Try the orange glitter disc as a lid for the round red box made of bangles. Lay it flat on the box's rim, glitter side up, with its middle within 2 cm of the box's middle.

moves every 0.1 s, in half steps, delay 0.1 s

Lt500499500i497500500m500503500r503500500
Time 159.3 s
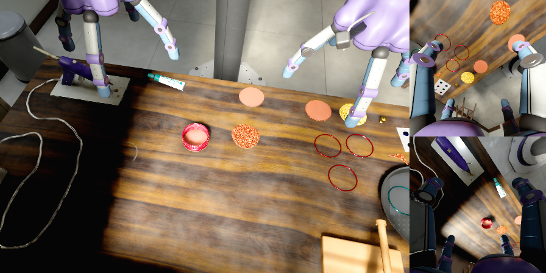C560 R456591355500600500599500489196t500390679i609500679m500609679r391500679 L570599344500600500401500511196t500610679i610500679m500390679r390500679

Lt500494501i491500502m500509502r509500502
Lt500471508i481500505m500519505r519500505
Lt500471508i481500505m500519505r519500505
Lt500474505i481500504m500519504r519500504
Lt500487501i485500502m500519503r519500503
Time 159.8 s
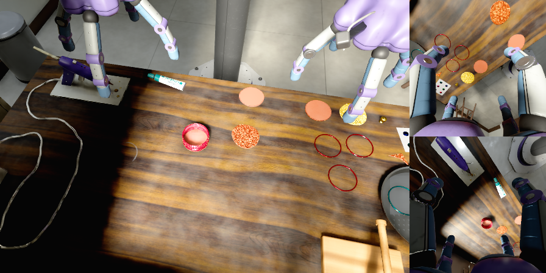C560 R456591355500600500599500489196t500390679i609500679m500609679r391500679 L570599344500600500401500511161t500586686i594500683m500406683r406500683

Lt500491500i489500501m500519502r519500502
Lt500492499i492500500m500519501r519500501
Lt500492498i494500499m500519499r519500499
Lt500491498i495500499m500519499r519500499
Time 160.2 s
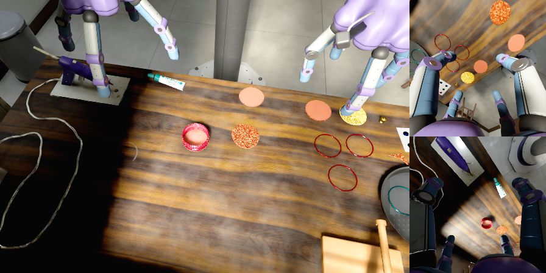C560 R456591355500600500599500489196t500390679i609500679m500609679r391500679 L570599344500600500401500511122t500571687i578500685m500429686r429500686

Lt500489497i495500499m500518498r518500498
Lt500489496i495500499m500518497r518500497
Lt500490495i495500498m500516496r518500496
Lt500493496i495500498m500512496r518500495
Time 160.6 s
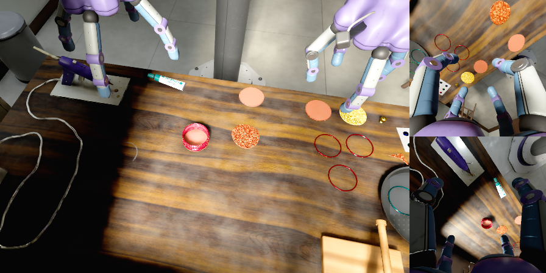C560 R456591355500600500599500489196t500390679i609500679m500609679r391500679 L570599344500600500401500511086t500557683i572500683m500451684r451500684

R498500500 L494502500498502500500i495500498m500509496r517500494
R496500500 L486504499496504502500i494500498m500505498r517500493
R492500501 L474508498494508504500i494500498r516500493
R488500503 L466514498494510504500i495500498r516500492
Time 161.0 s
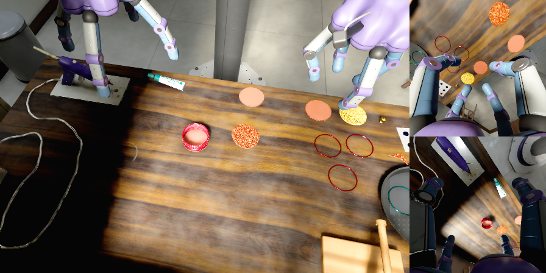C560 R456591355500600500599500489196t500390679i609500679m500609679r391500679 L569600343499600498401499512066t500550679i565500681m500464679r473500677

R484500505 L456518497492514505500r515500491
R478500504 L448520494487516507500r515500490
R473500506 L446524492485518507500r514500490
R469500506 L444526494485518507500r513500489
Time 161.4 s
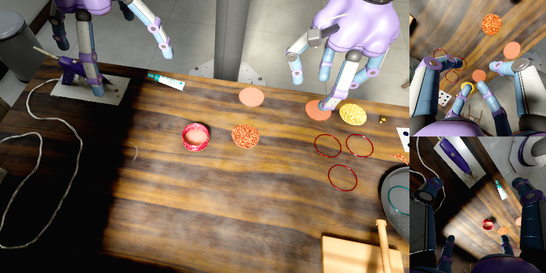C560 R453591355500600500599500489196t500390679i609500679m500609679r391500679 L560603342495600492402497522066t500550679i560500679m500465679r492500667

R467500506 L446528494485518507500r513500488
R465500507 L446528492485518507500r512500488
R463500507 L448532492485518507500r511500487
R463500507 L451532490485518509500r510500487
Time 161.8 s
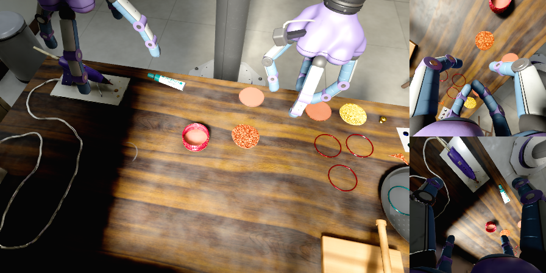C560 R446591357500600500599500489196t500390679i609500679m500609679r391500679 L548609340489598483407495535065t500550679i560500679m500465679r508500653

R463500507 L453536490485518509500r510500487
R463500507 L455540489485518507500r509500486
R463500507 L457544489485518507500r508500486
R467500506 L463546489485518507500r507500486
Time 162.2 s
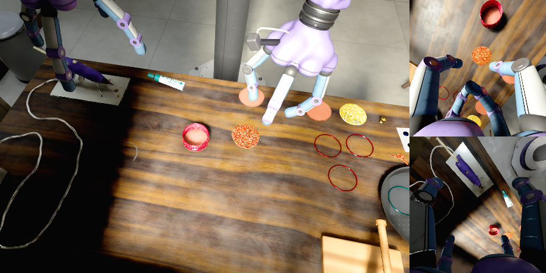C560 R438591358500600500599500489196t500390679i609500679m500609679r391500679 L538616338481595476412495548065t500550679i560500679m500465679r520500637

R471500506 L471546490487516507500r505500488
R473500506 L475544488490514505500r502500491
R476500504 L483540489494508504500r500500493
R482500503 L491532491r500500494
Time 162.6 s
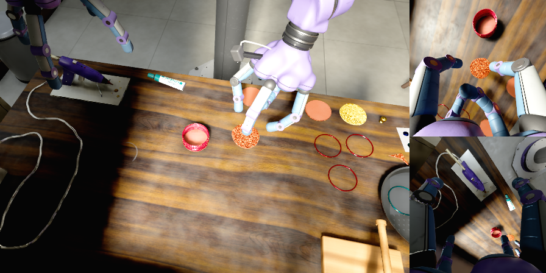C560 R431591360500600500599500489196t500390679i609500679m500609679r391500679 L530626335474592471419495558065t500550679i560500679m500465679r527500621

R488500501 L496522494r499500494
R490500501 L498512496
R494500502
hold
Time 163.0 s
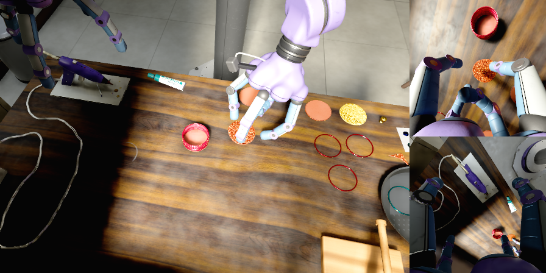C560 R428591360500600500599500489196t500390679i609500679m500609679r391500679 L528631334473591470420495559065t500550679i560500679m500465679r526500614

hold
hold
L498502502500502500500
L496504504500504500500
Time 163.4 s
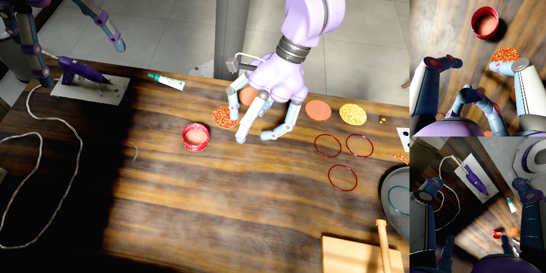C560 R428591360500600500599500489196t500390679i609500679m500609679r391500679 L528631334472591470420495559065t500550679i560500679m500465679r526500613

L494504506500506500500
L492504505500506500500
L492504505500506500500
L494506506500506500500
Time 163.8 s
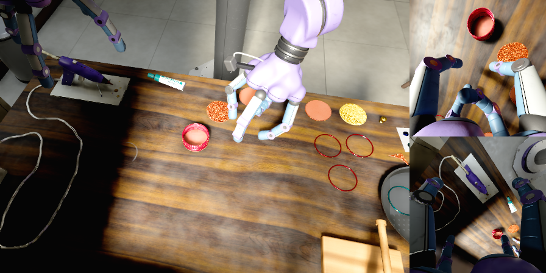C560 R428591360500600500599500489196t500390679i609500679m500609679r391500679 L527632335471591471422495562065t500550679i560500679m500465679r526500613

L494506506500506500500
L494504506500506500500
L492504503500506500500
L492506503500506500500
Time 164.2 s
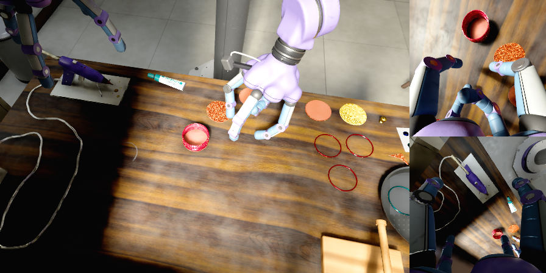C560 R428591360500600500599500489196t500390679i609500679m500609679r391500679 L526633336470591472425496566065t500550679i560500679m500465679r526500613

L494506504500506500500
L494506506500506500500
L494506504500506500500
L494508502500506500500
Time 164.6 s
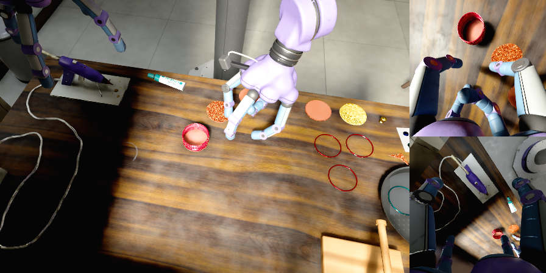C560 R428591360500600500599500489196t500390679i609500679m500609679r391500679 L524634337469591473428496569065t500550679i560500679m500465679r526500613

L496508502
L496508500500502500500
L496508500
L498506498
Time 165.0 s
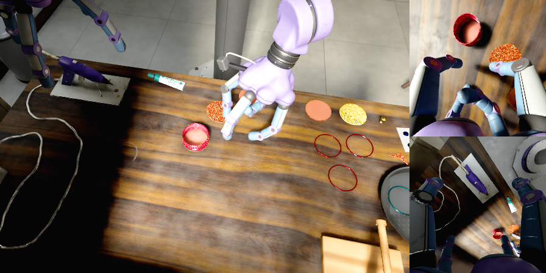C560 R428591360500600500599500489196t500390679i609500679m500609679r391500679 L523636337468591474430496571065t500550679i560500679m500465679r526500613

L498508500
L498508500
L500500500m500499500
Lm499497501
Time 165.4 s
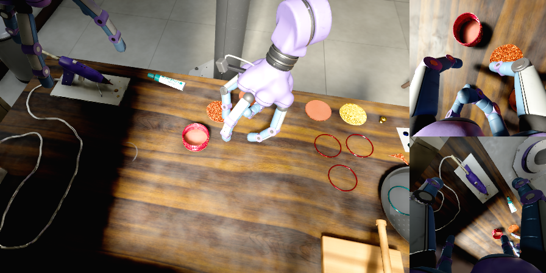C560 R428591360500600500599500489196t500390679i609500679m500609679r391500679 L523637337469591474430496571064t500550679i560500679m500466678r526500613

Lm499497501
Lm499498501
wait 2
Rt500501499i499500499m500499499r501500499 L500500502
Rt500515504i482500505m500482505r518500505
Rt500529508i481500505m500481505r519500505
Rt500529507i481500505m500481505r519500505 L500502500m499500500
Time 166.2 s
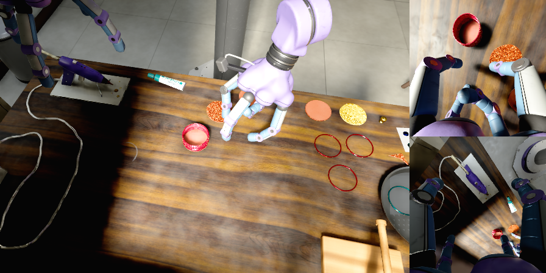C560 R428591360500600500599500489192t500394679i605500680m500605680r395500680 L523636337468591474430496571066t500550679i560500679m500464679r526500613

Rt500523504i481500503m500481503r516500503 Lm499501500
Rt500513500i481500502m500481502r513500501
Rt500509499i481500501m500481501r509500500 Lm499502499
Rt500508498i481500500m500481500r507500499 Lm499502499
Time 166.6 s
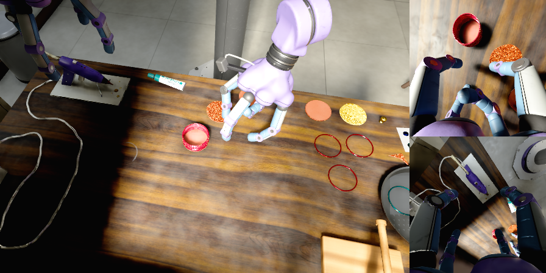C560 R428591360500600500599500489134t500427687i580500685m500580685r417500685 L523636337468591474430496571066t500550679i560500679m500465679r526500613

Rt500509498i481500499m500481499r506500499
Rt500511497i481500498m500481498r506500499
Rt500512496i482500497m500482497r506500499 Lm499500501
Rt500512495i482500496m500482496r506500498 Lm499499501
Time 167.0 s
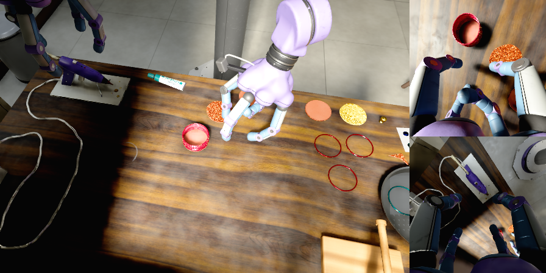C560 R428591360500600500599500489099t500438684i557500685m500557685r426500684 L523637337468591474430496571064t500550679i560500679m500466678r526500613

R502500500500498500500i482500495m500484495r506500498 Lm499498501
R514504499498490498500i483500494r506500498 L500494500m500496501
R528508498494482498500i483500494m500494498r506500498 L502488498m500495502
R544512497492472495500i484500493r506500498 L506476496m501498501
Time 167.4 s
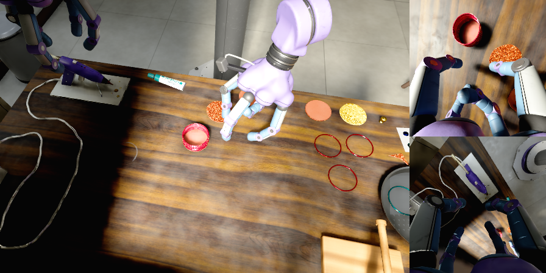C560 R429591360501600499600499492068t500450679i535500679m500537679r434500681 L523636337468591474430496571065t500550679i560500679m499465679r526500613

R558516498492466495500i484500492r505500498 L512468499500498500500m501501500
R572520497490464493500i485500491 L522458500500496500500m500502499
R581524496490464493500i485500491 L534454501500496500500m500502499
R583526494490462493500i486500490 L544452499500496500500
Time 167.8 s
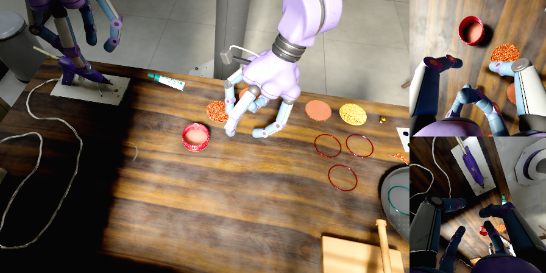C560 R441595359505600494599496515065t500450679i515500670m500535679r440500679 L525630337469591474429496570067t500550679i560500679m500464680r526500613

R583526494490462493500i487500489 L550456500502494500500
R581526494490464493500i487500489 L554460500502494500500
R581528496490464495500i488500488 L558464500500494500500
R581530496490462495500i489500488 L562470501500492500500
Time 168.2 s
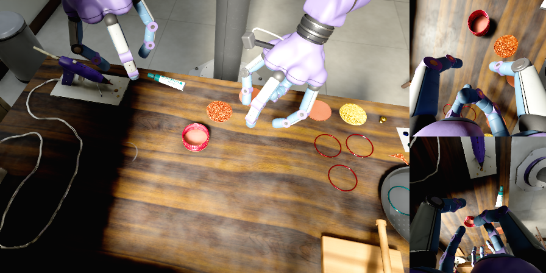C560 R459600358512599490590494542065t500450679i499500657m500535679r440500679 L536620337470591473426496567066t500550679i560500679m500465679r526500613

R581532496490462493500i489500487 L562472501500490500500
R579534494490464493500i490500487 L562476501502490500500
R579536494488464493500i491500487 L560480502502490500500
R577540494488462493500i492500486 L552484502500490500500
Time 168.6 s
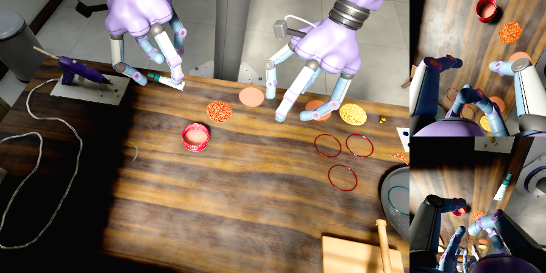C560 R476607357519597487575494566065t500450679i485500642m500535679r440500679 L549614337471591470422496562066t500550679i560500679m500465679r526500613

R575542495490462493500i493500486 L540488501500488500500
R573544493490464493500i493500486 L528492500500488500500
R569550495490464493500i496500488 L516494499500488498500
R560554496488464493500i498500490 L508498501500492498500
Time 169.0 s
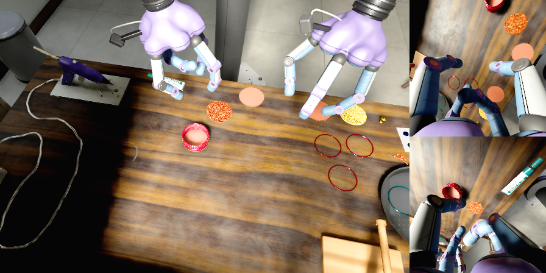C560 R493616355527595487553496585065t500451679i476500625m500535679r440500679 L558611337474591468417495556066t500550679i560500679m500465679r526500613

R550554496488464493500i500500493
R536548497490464493500i500500495
R520538495490464493500
R508524497490472495500
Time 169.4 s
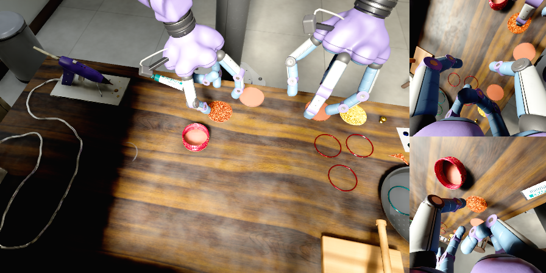C560 R505627355535593489528501596065t500451679i474500615m500535679r440500679 L559611337475591467415496553066t500550679i560500679m500465679r526500613

R504512498494482496500
R502504500498492498500
R498502500498498500500
hold
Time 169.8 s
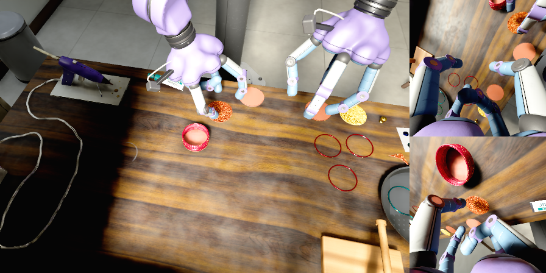C560 R506630354539592491513504599065t500451679i474500613m500535679r440500679 L559611337475591467415496553066t500550679i560500679m500465679r526500613

hold
hold
R502504500
R502508498
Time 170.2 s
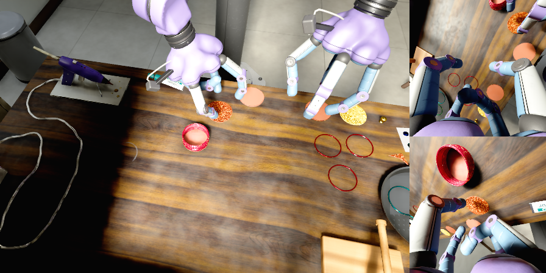C560 R506631354539592490513505599065t500451679i474500613m500535679r440500679 L559611337475591467415496553066t500550679i560500679m500465679r526500613

R502510496
R502508496
R502508498
R502510498
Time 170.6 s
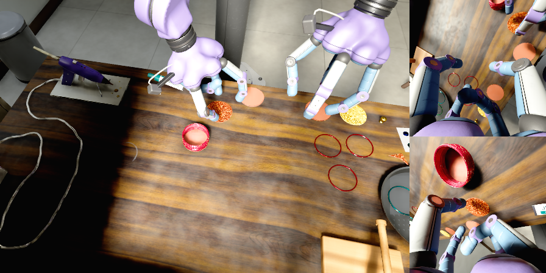C560 R507633354539592490513505599065t500451679i474500613m500535679r440500679 L559611337475591467415496553066t500550679i560500679m500465679r526500613

R504510498
R504510498
R502508500
R502508500
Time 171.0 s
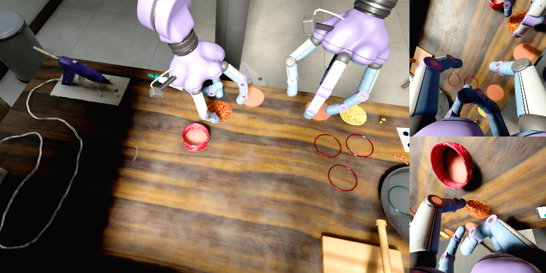C560 R507635353539592490513505599065t500451679i474500613m500535679r440500679 L559611337475591467415496553066t500550679i560500679m500465679r526500613

R502506500
R504506498
R502506498
R502506500
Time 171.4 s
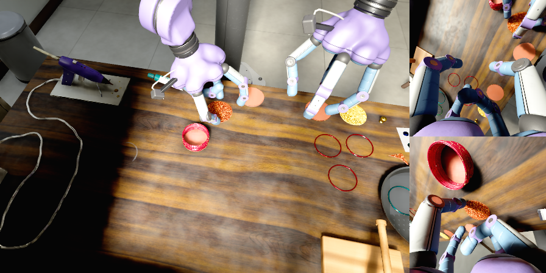C560 R508636353539592490513505599065t500451679i474500613m500535679r440500679 L559611337475591467415496553066t500550679i560500679m500465679r526500613

R502506500
R502508500
R500500500
Rm501502501
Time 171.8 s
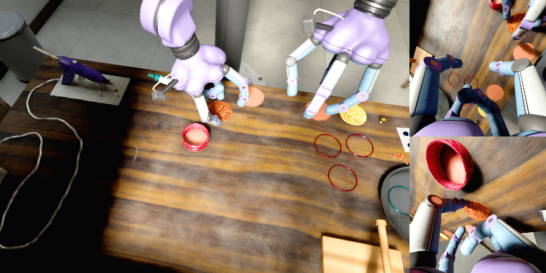C560 R508637353539592491513505599064t500451679i474500613m499534678r440500679 L559611337475591467415496553066t500550679i560500679m500465679r526500613

Rm502502501
Rm501501501
Rm501502501
hold
Rt500505501m501503501
Rt500503502
Rt500503502
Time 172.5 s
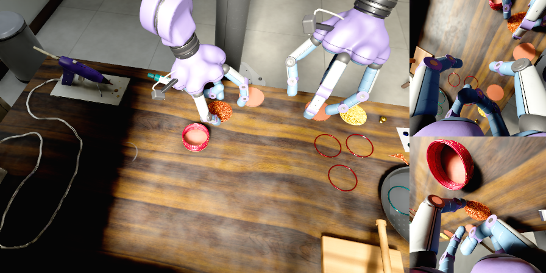C560 R508636353539592490513505599063t500452679i474500613m500534679r440500679 L559611337475591467415496553066t500550679i560500679m500465679r526500613

Rt500503501m501504501
Rt500504501
Rt500504501
Rt500504501
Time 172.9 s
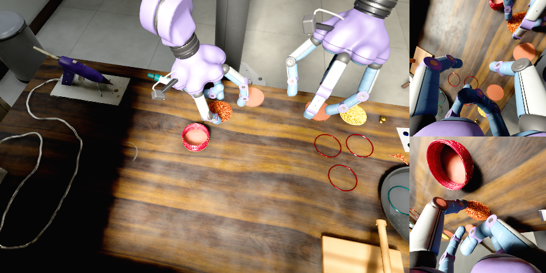C560 R508636353539592490513505599060t500456681i474500613m500535679r440500679 L559611337475591467415496553066t500550679i560500679m500465679r526500613

Rt500504501
Rt500504501m501502501
Rt500504501m501501501
Rt500504501m501500501
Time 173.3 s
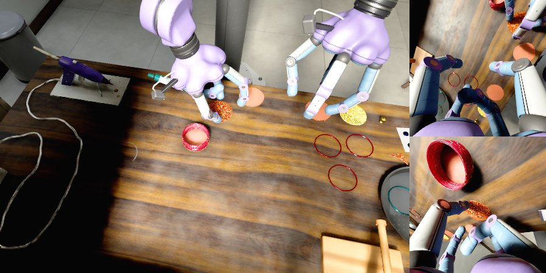C560 R508636353539592490513505599055t500461683i474500613m500535679r440500679 L559611337475591467415496553066t500550679i560500679m500465679r526500613

Rt500504501m501499501
Rt500505500m501499500
Rt500505500m501498499
R500504502502500500500t500505500
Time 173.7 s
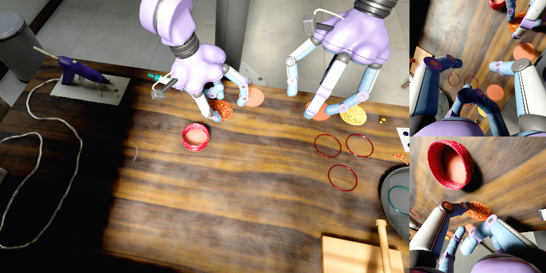C560 R508636353539592490513505599050t500465684i474500613m500535680r440500679 L559611337475591467415496553066t500550679i560500679m500465679r526500613

Rt500505500m500499499
Rt500507499m499500499
Rt500508498m498500499
Rt500511496m498499499
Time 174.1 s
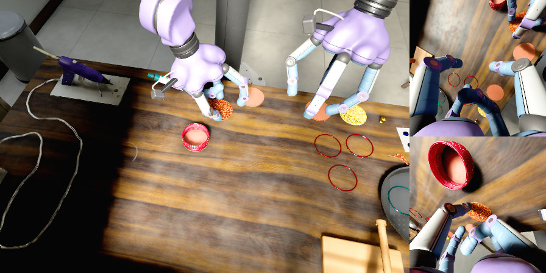C560 R508636353539592490513505599048t500468685i474500613m501536679r440500679 L559611337475591467415496553066t500550679i560500679m500465679r526500613

Rt500511496m498496499
Rt500511496
Rt500511495m500494498
Rm502494498
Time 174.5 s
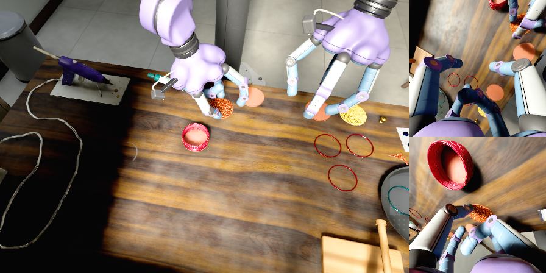C560 R508636353539592490513505599048t500473683i474500613m498540680r440500679 L559611337475591467415496553066t500550679i560500679m500465679r526500613

Rm504494498
Rt500510495m503495499
hold
R500502500t500505498
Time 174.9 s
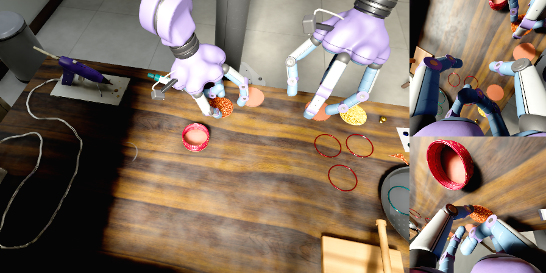C560 R508636353539592491513504599048t500475682i474500613m498543681r440500679 L559611337475591467415496553066t500550679i560500679m500465679r526500613

R500500500t500504499m502493498
R500496502t500503499
R500486500
R500476498
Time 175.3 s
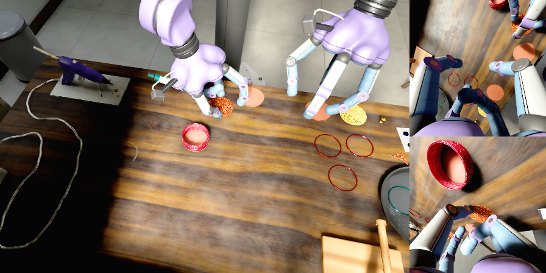C560 R508636353539592491513504599048t500475682i474500613m500543681r440500679 L559611337475591467415496553066t500550679i560500679m500465679r526500613

R500468496
R498466496
R496468494
R496476494
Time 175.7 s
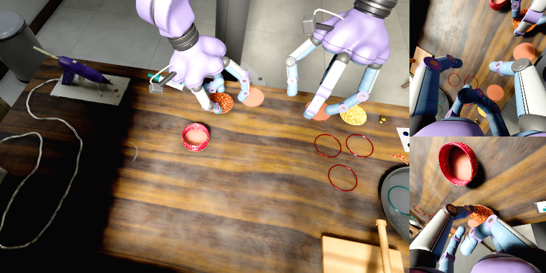C560 R508630353539592491513504599048t500475682i474500613m500543681r440500679 L559611337475591467415496553066t500550679i560500679m500465679r526500613

R496488498
hold
hold
hold
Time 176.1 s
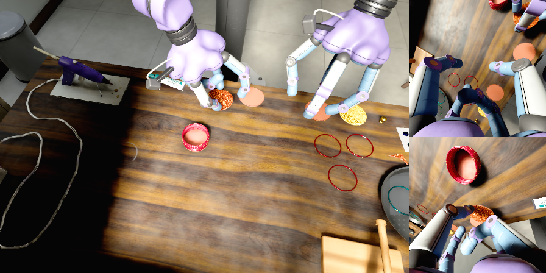C560 R507627352539592491513504599048t500475682i474500613m500543681r440500679 L559611337475591467415496553066t500550679i560500679m500465679r526500613

R498500494500504500500
R493498489500510500500
R489496485500518500500
R485494481500524500500
R482494475500528500500
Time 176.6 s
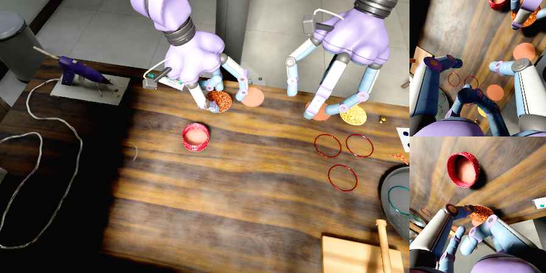C560 R506626350538592488520504598048t500475682i474500613m500543681r440500679 L559611337475591467415496553066t500550679i560500679m500465679r526500613

R478494468500532500500
R476494466500536498500
R475496464500538498500
R475498464500540500500
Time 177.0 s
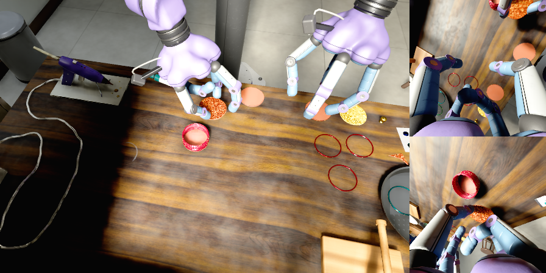C560 R501625344535592480543503590048t500475682i474500613m500543681r440500679 L559611337475591467415496553066t500550679i560500679m500465679r526500613

R477498464500540500500
R478502466500538500500
R476506466500536500500
R480510470500534500500
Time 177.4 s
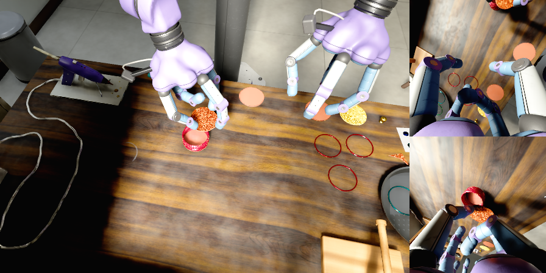C560 R496625336528592472567502574048t500475682i474500613m500543681r440500679 L559611337475591467415496553066t500550679i560500679m500465679r526500613

R484512477500530500500
R491514483500522500500
R495514490498516500500
R498512498498512502500
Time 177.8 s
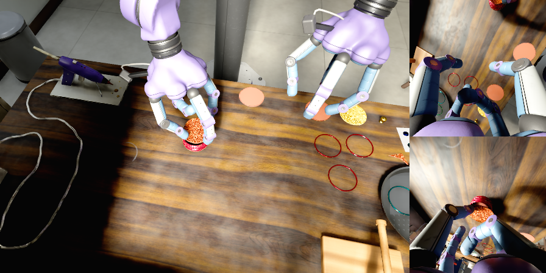C560 R492627330522592467581501558048t500475682i474500613m500543681r440500679 L559611337475591467415496553066t500550679i560500679m500465679r526500613

R500508500
R500504500500502500500
hold
hold
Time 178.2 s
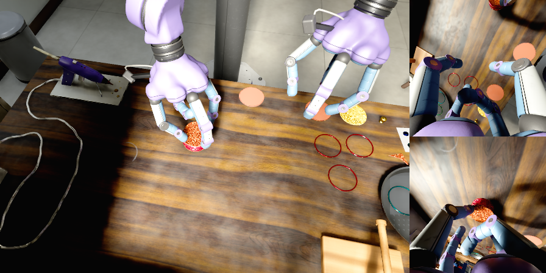C560 R492629330520592465584502554048t500475682i474500613m500543681r440500679 L559611337475591467415496553066t500550679i560500679m500465679r526500613

R500500500
Rt500498500m500502500
Rm500503500
hold
Rt500498500
Rt500498500m500502500
Rt500498500
Rt500498500
Rt500498500m500502500
Rt500498500
Rt500498500
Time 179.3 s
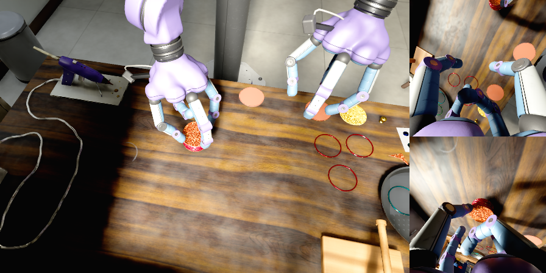C560 R492629330520592465584502554059t500470682i474500613m500548681r440500679 L559611337475591467415496553066t500550679i560500679m500465679r526500613

Rt500498500m500502500
Rt500498500
Rt500498500
Rt500490497m500509499
R500492500t500490497
R498484502t500489498m500510499
R496470506t500483500m500511499
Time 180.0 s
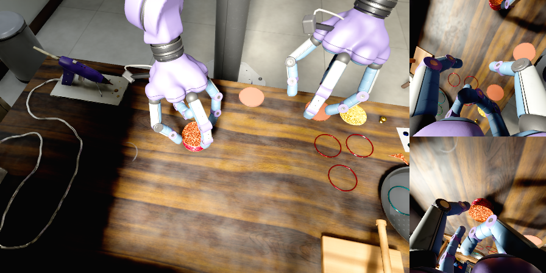C560 R492629330520592465584502554075t500460680i474500613m500555680r440500679 L559611337475591467415496553066t500550679i560500679m500465679r526500613

R495458512t500481500m500511499
R491440517t500481500m500509499
R486432525t500485499
R480428531
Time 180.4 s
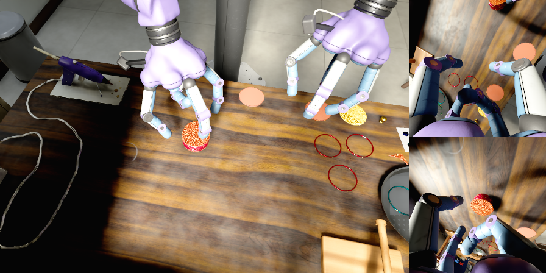C560 R490620332520591465584502554109t500439680i474500613m500567679r440500679 L559611337475591467415496553066t500550679i560500679m500465679r526500613

R477432534
R478442532
R480456529
R486470521
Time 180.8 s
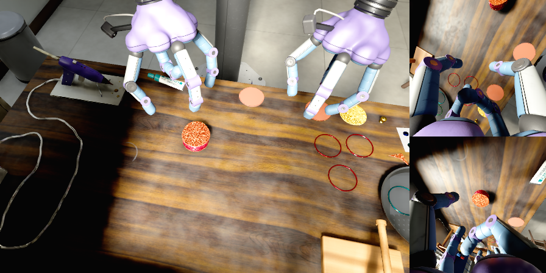C560 R486605339520591464585502553120t500430679i474500613m500569679r440500679 L559611337475591467415496553066t500550679i560500679m500465679r526500613

R491480515
R495492508
hold
hold
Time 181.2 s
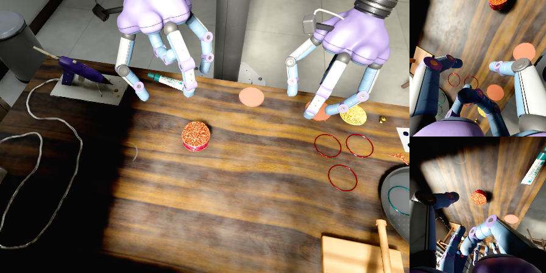C560 R484600342520591465584502554120t500430679i474500613m500569679r440500679 L559611337475591467415496553066t500550679i560500679m500465679r526500613

R500500500
hold
hold
hold
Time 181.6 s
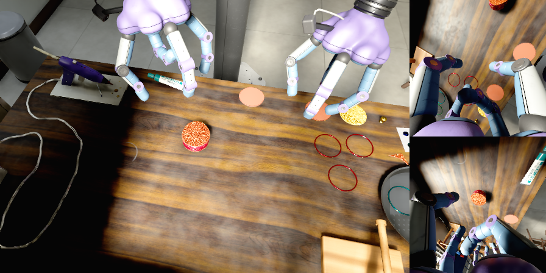C560 R484600342520592465584502554120t500430679i474500613m500569679r440500679 L559611337475591467415496553066t500550679i560500679m500465679r526500613

hold
hold
hold
hold
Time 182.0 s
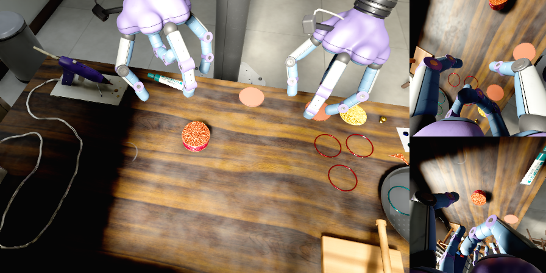C560 R484600342520592465584502554120t500430679i474500613m500569679r440500679 L559611337475591467415496553066t500550679i560500679m500465679r526500613

done
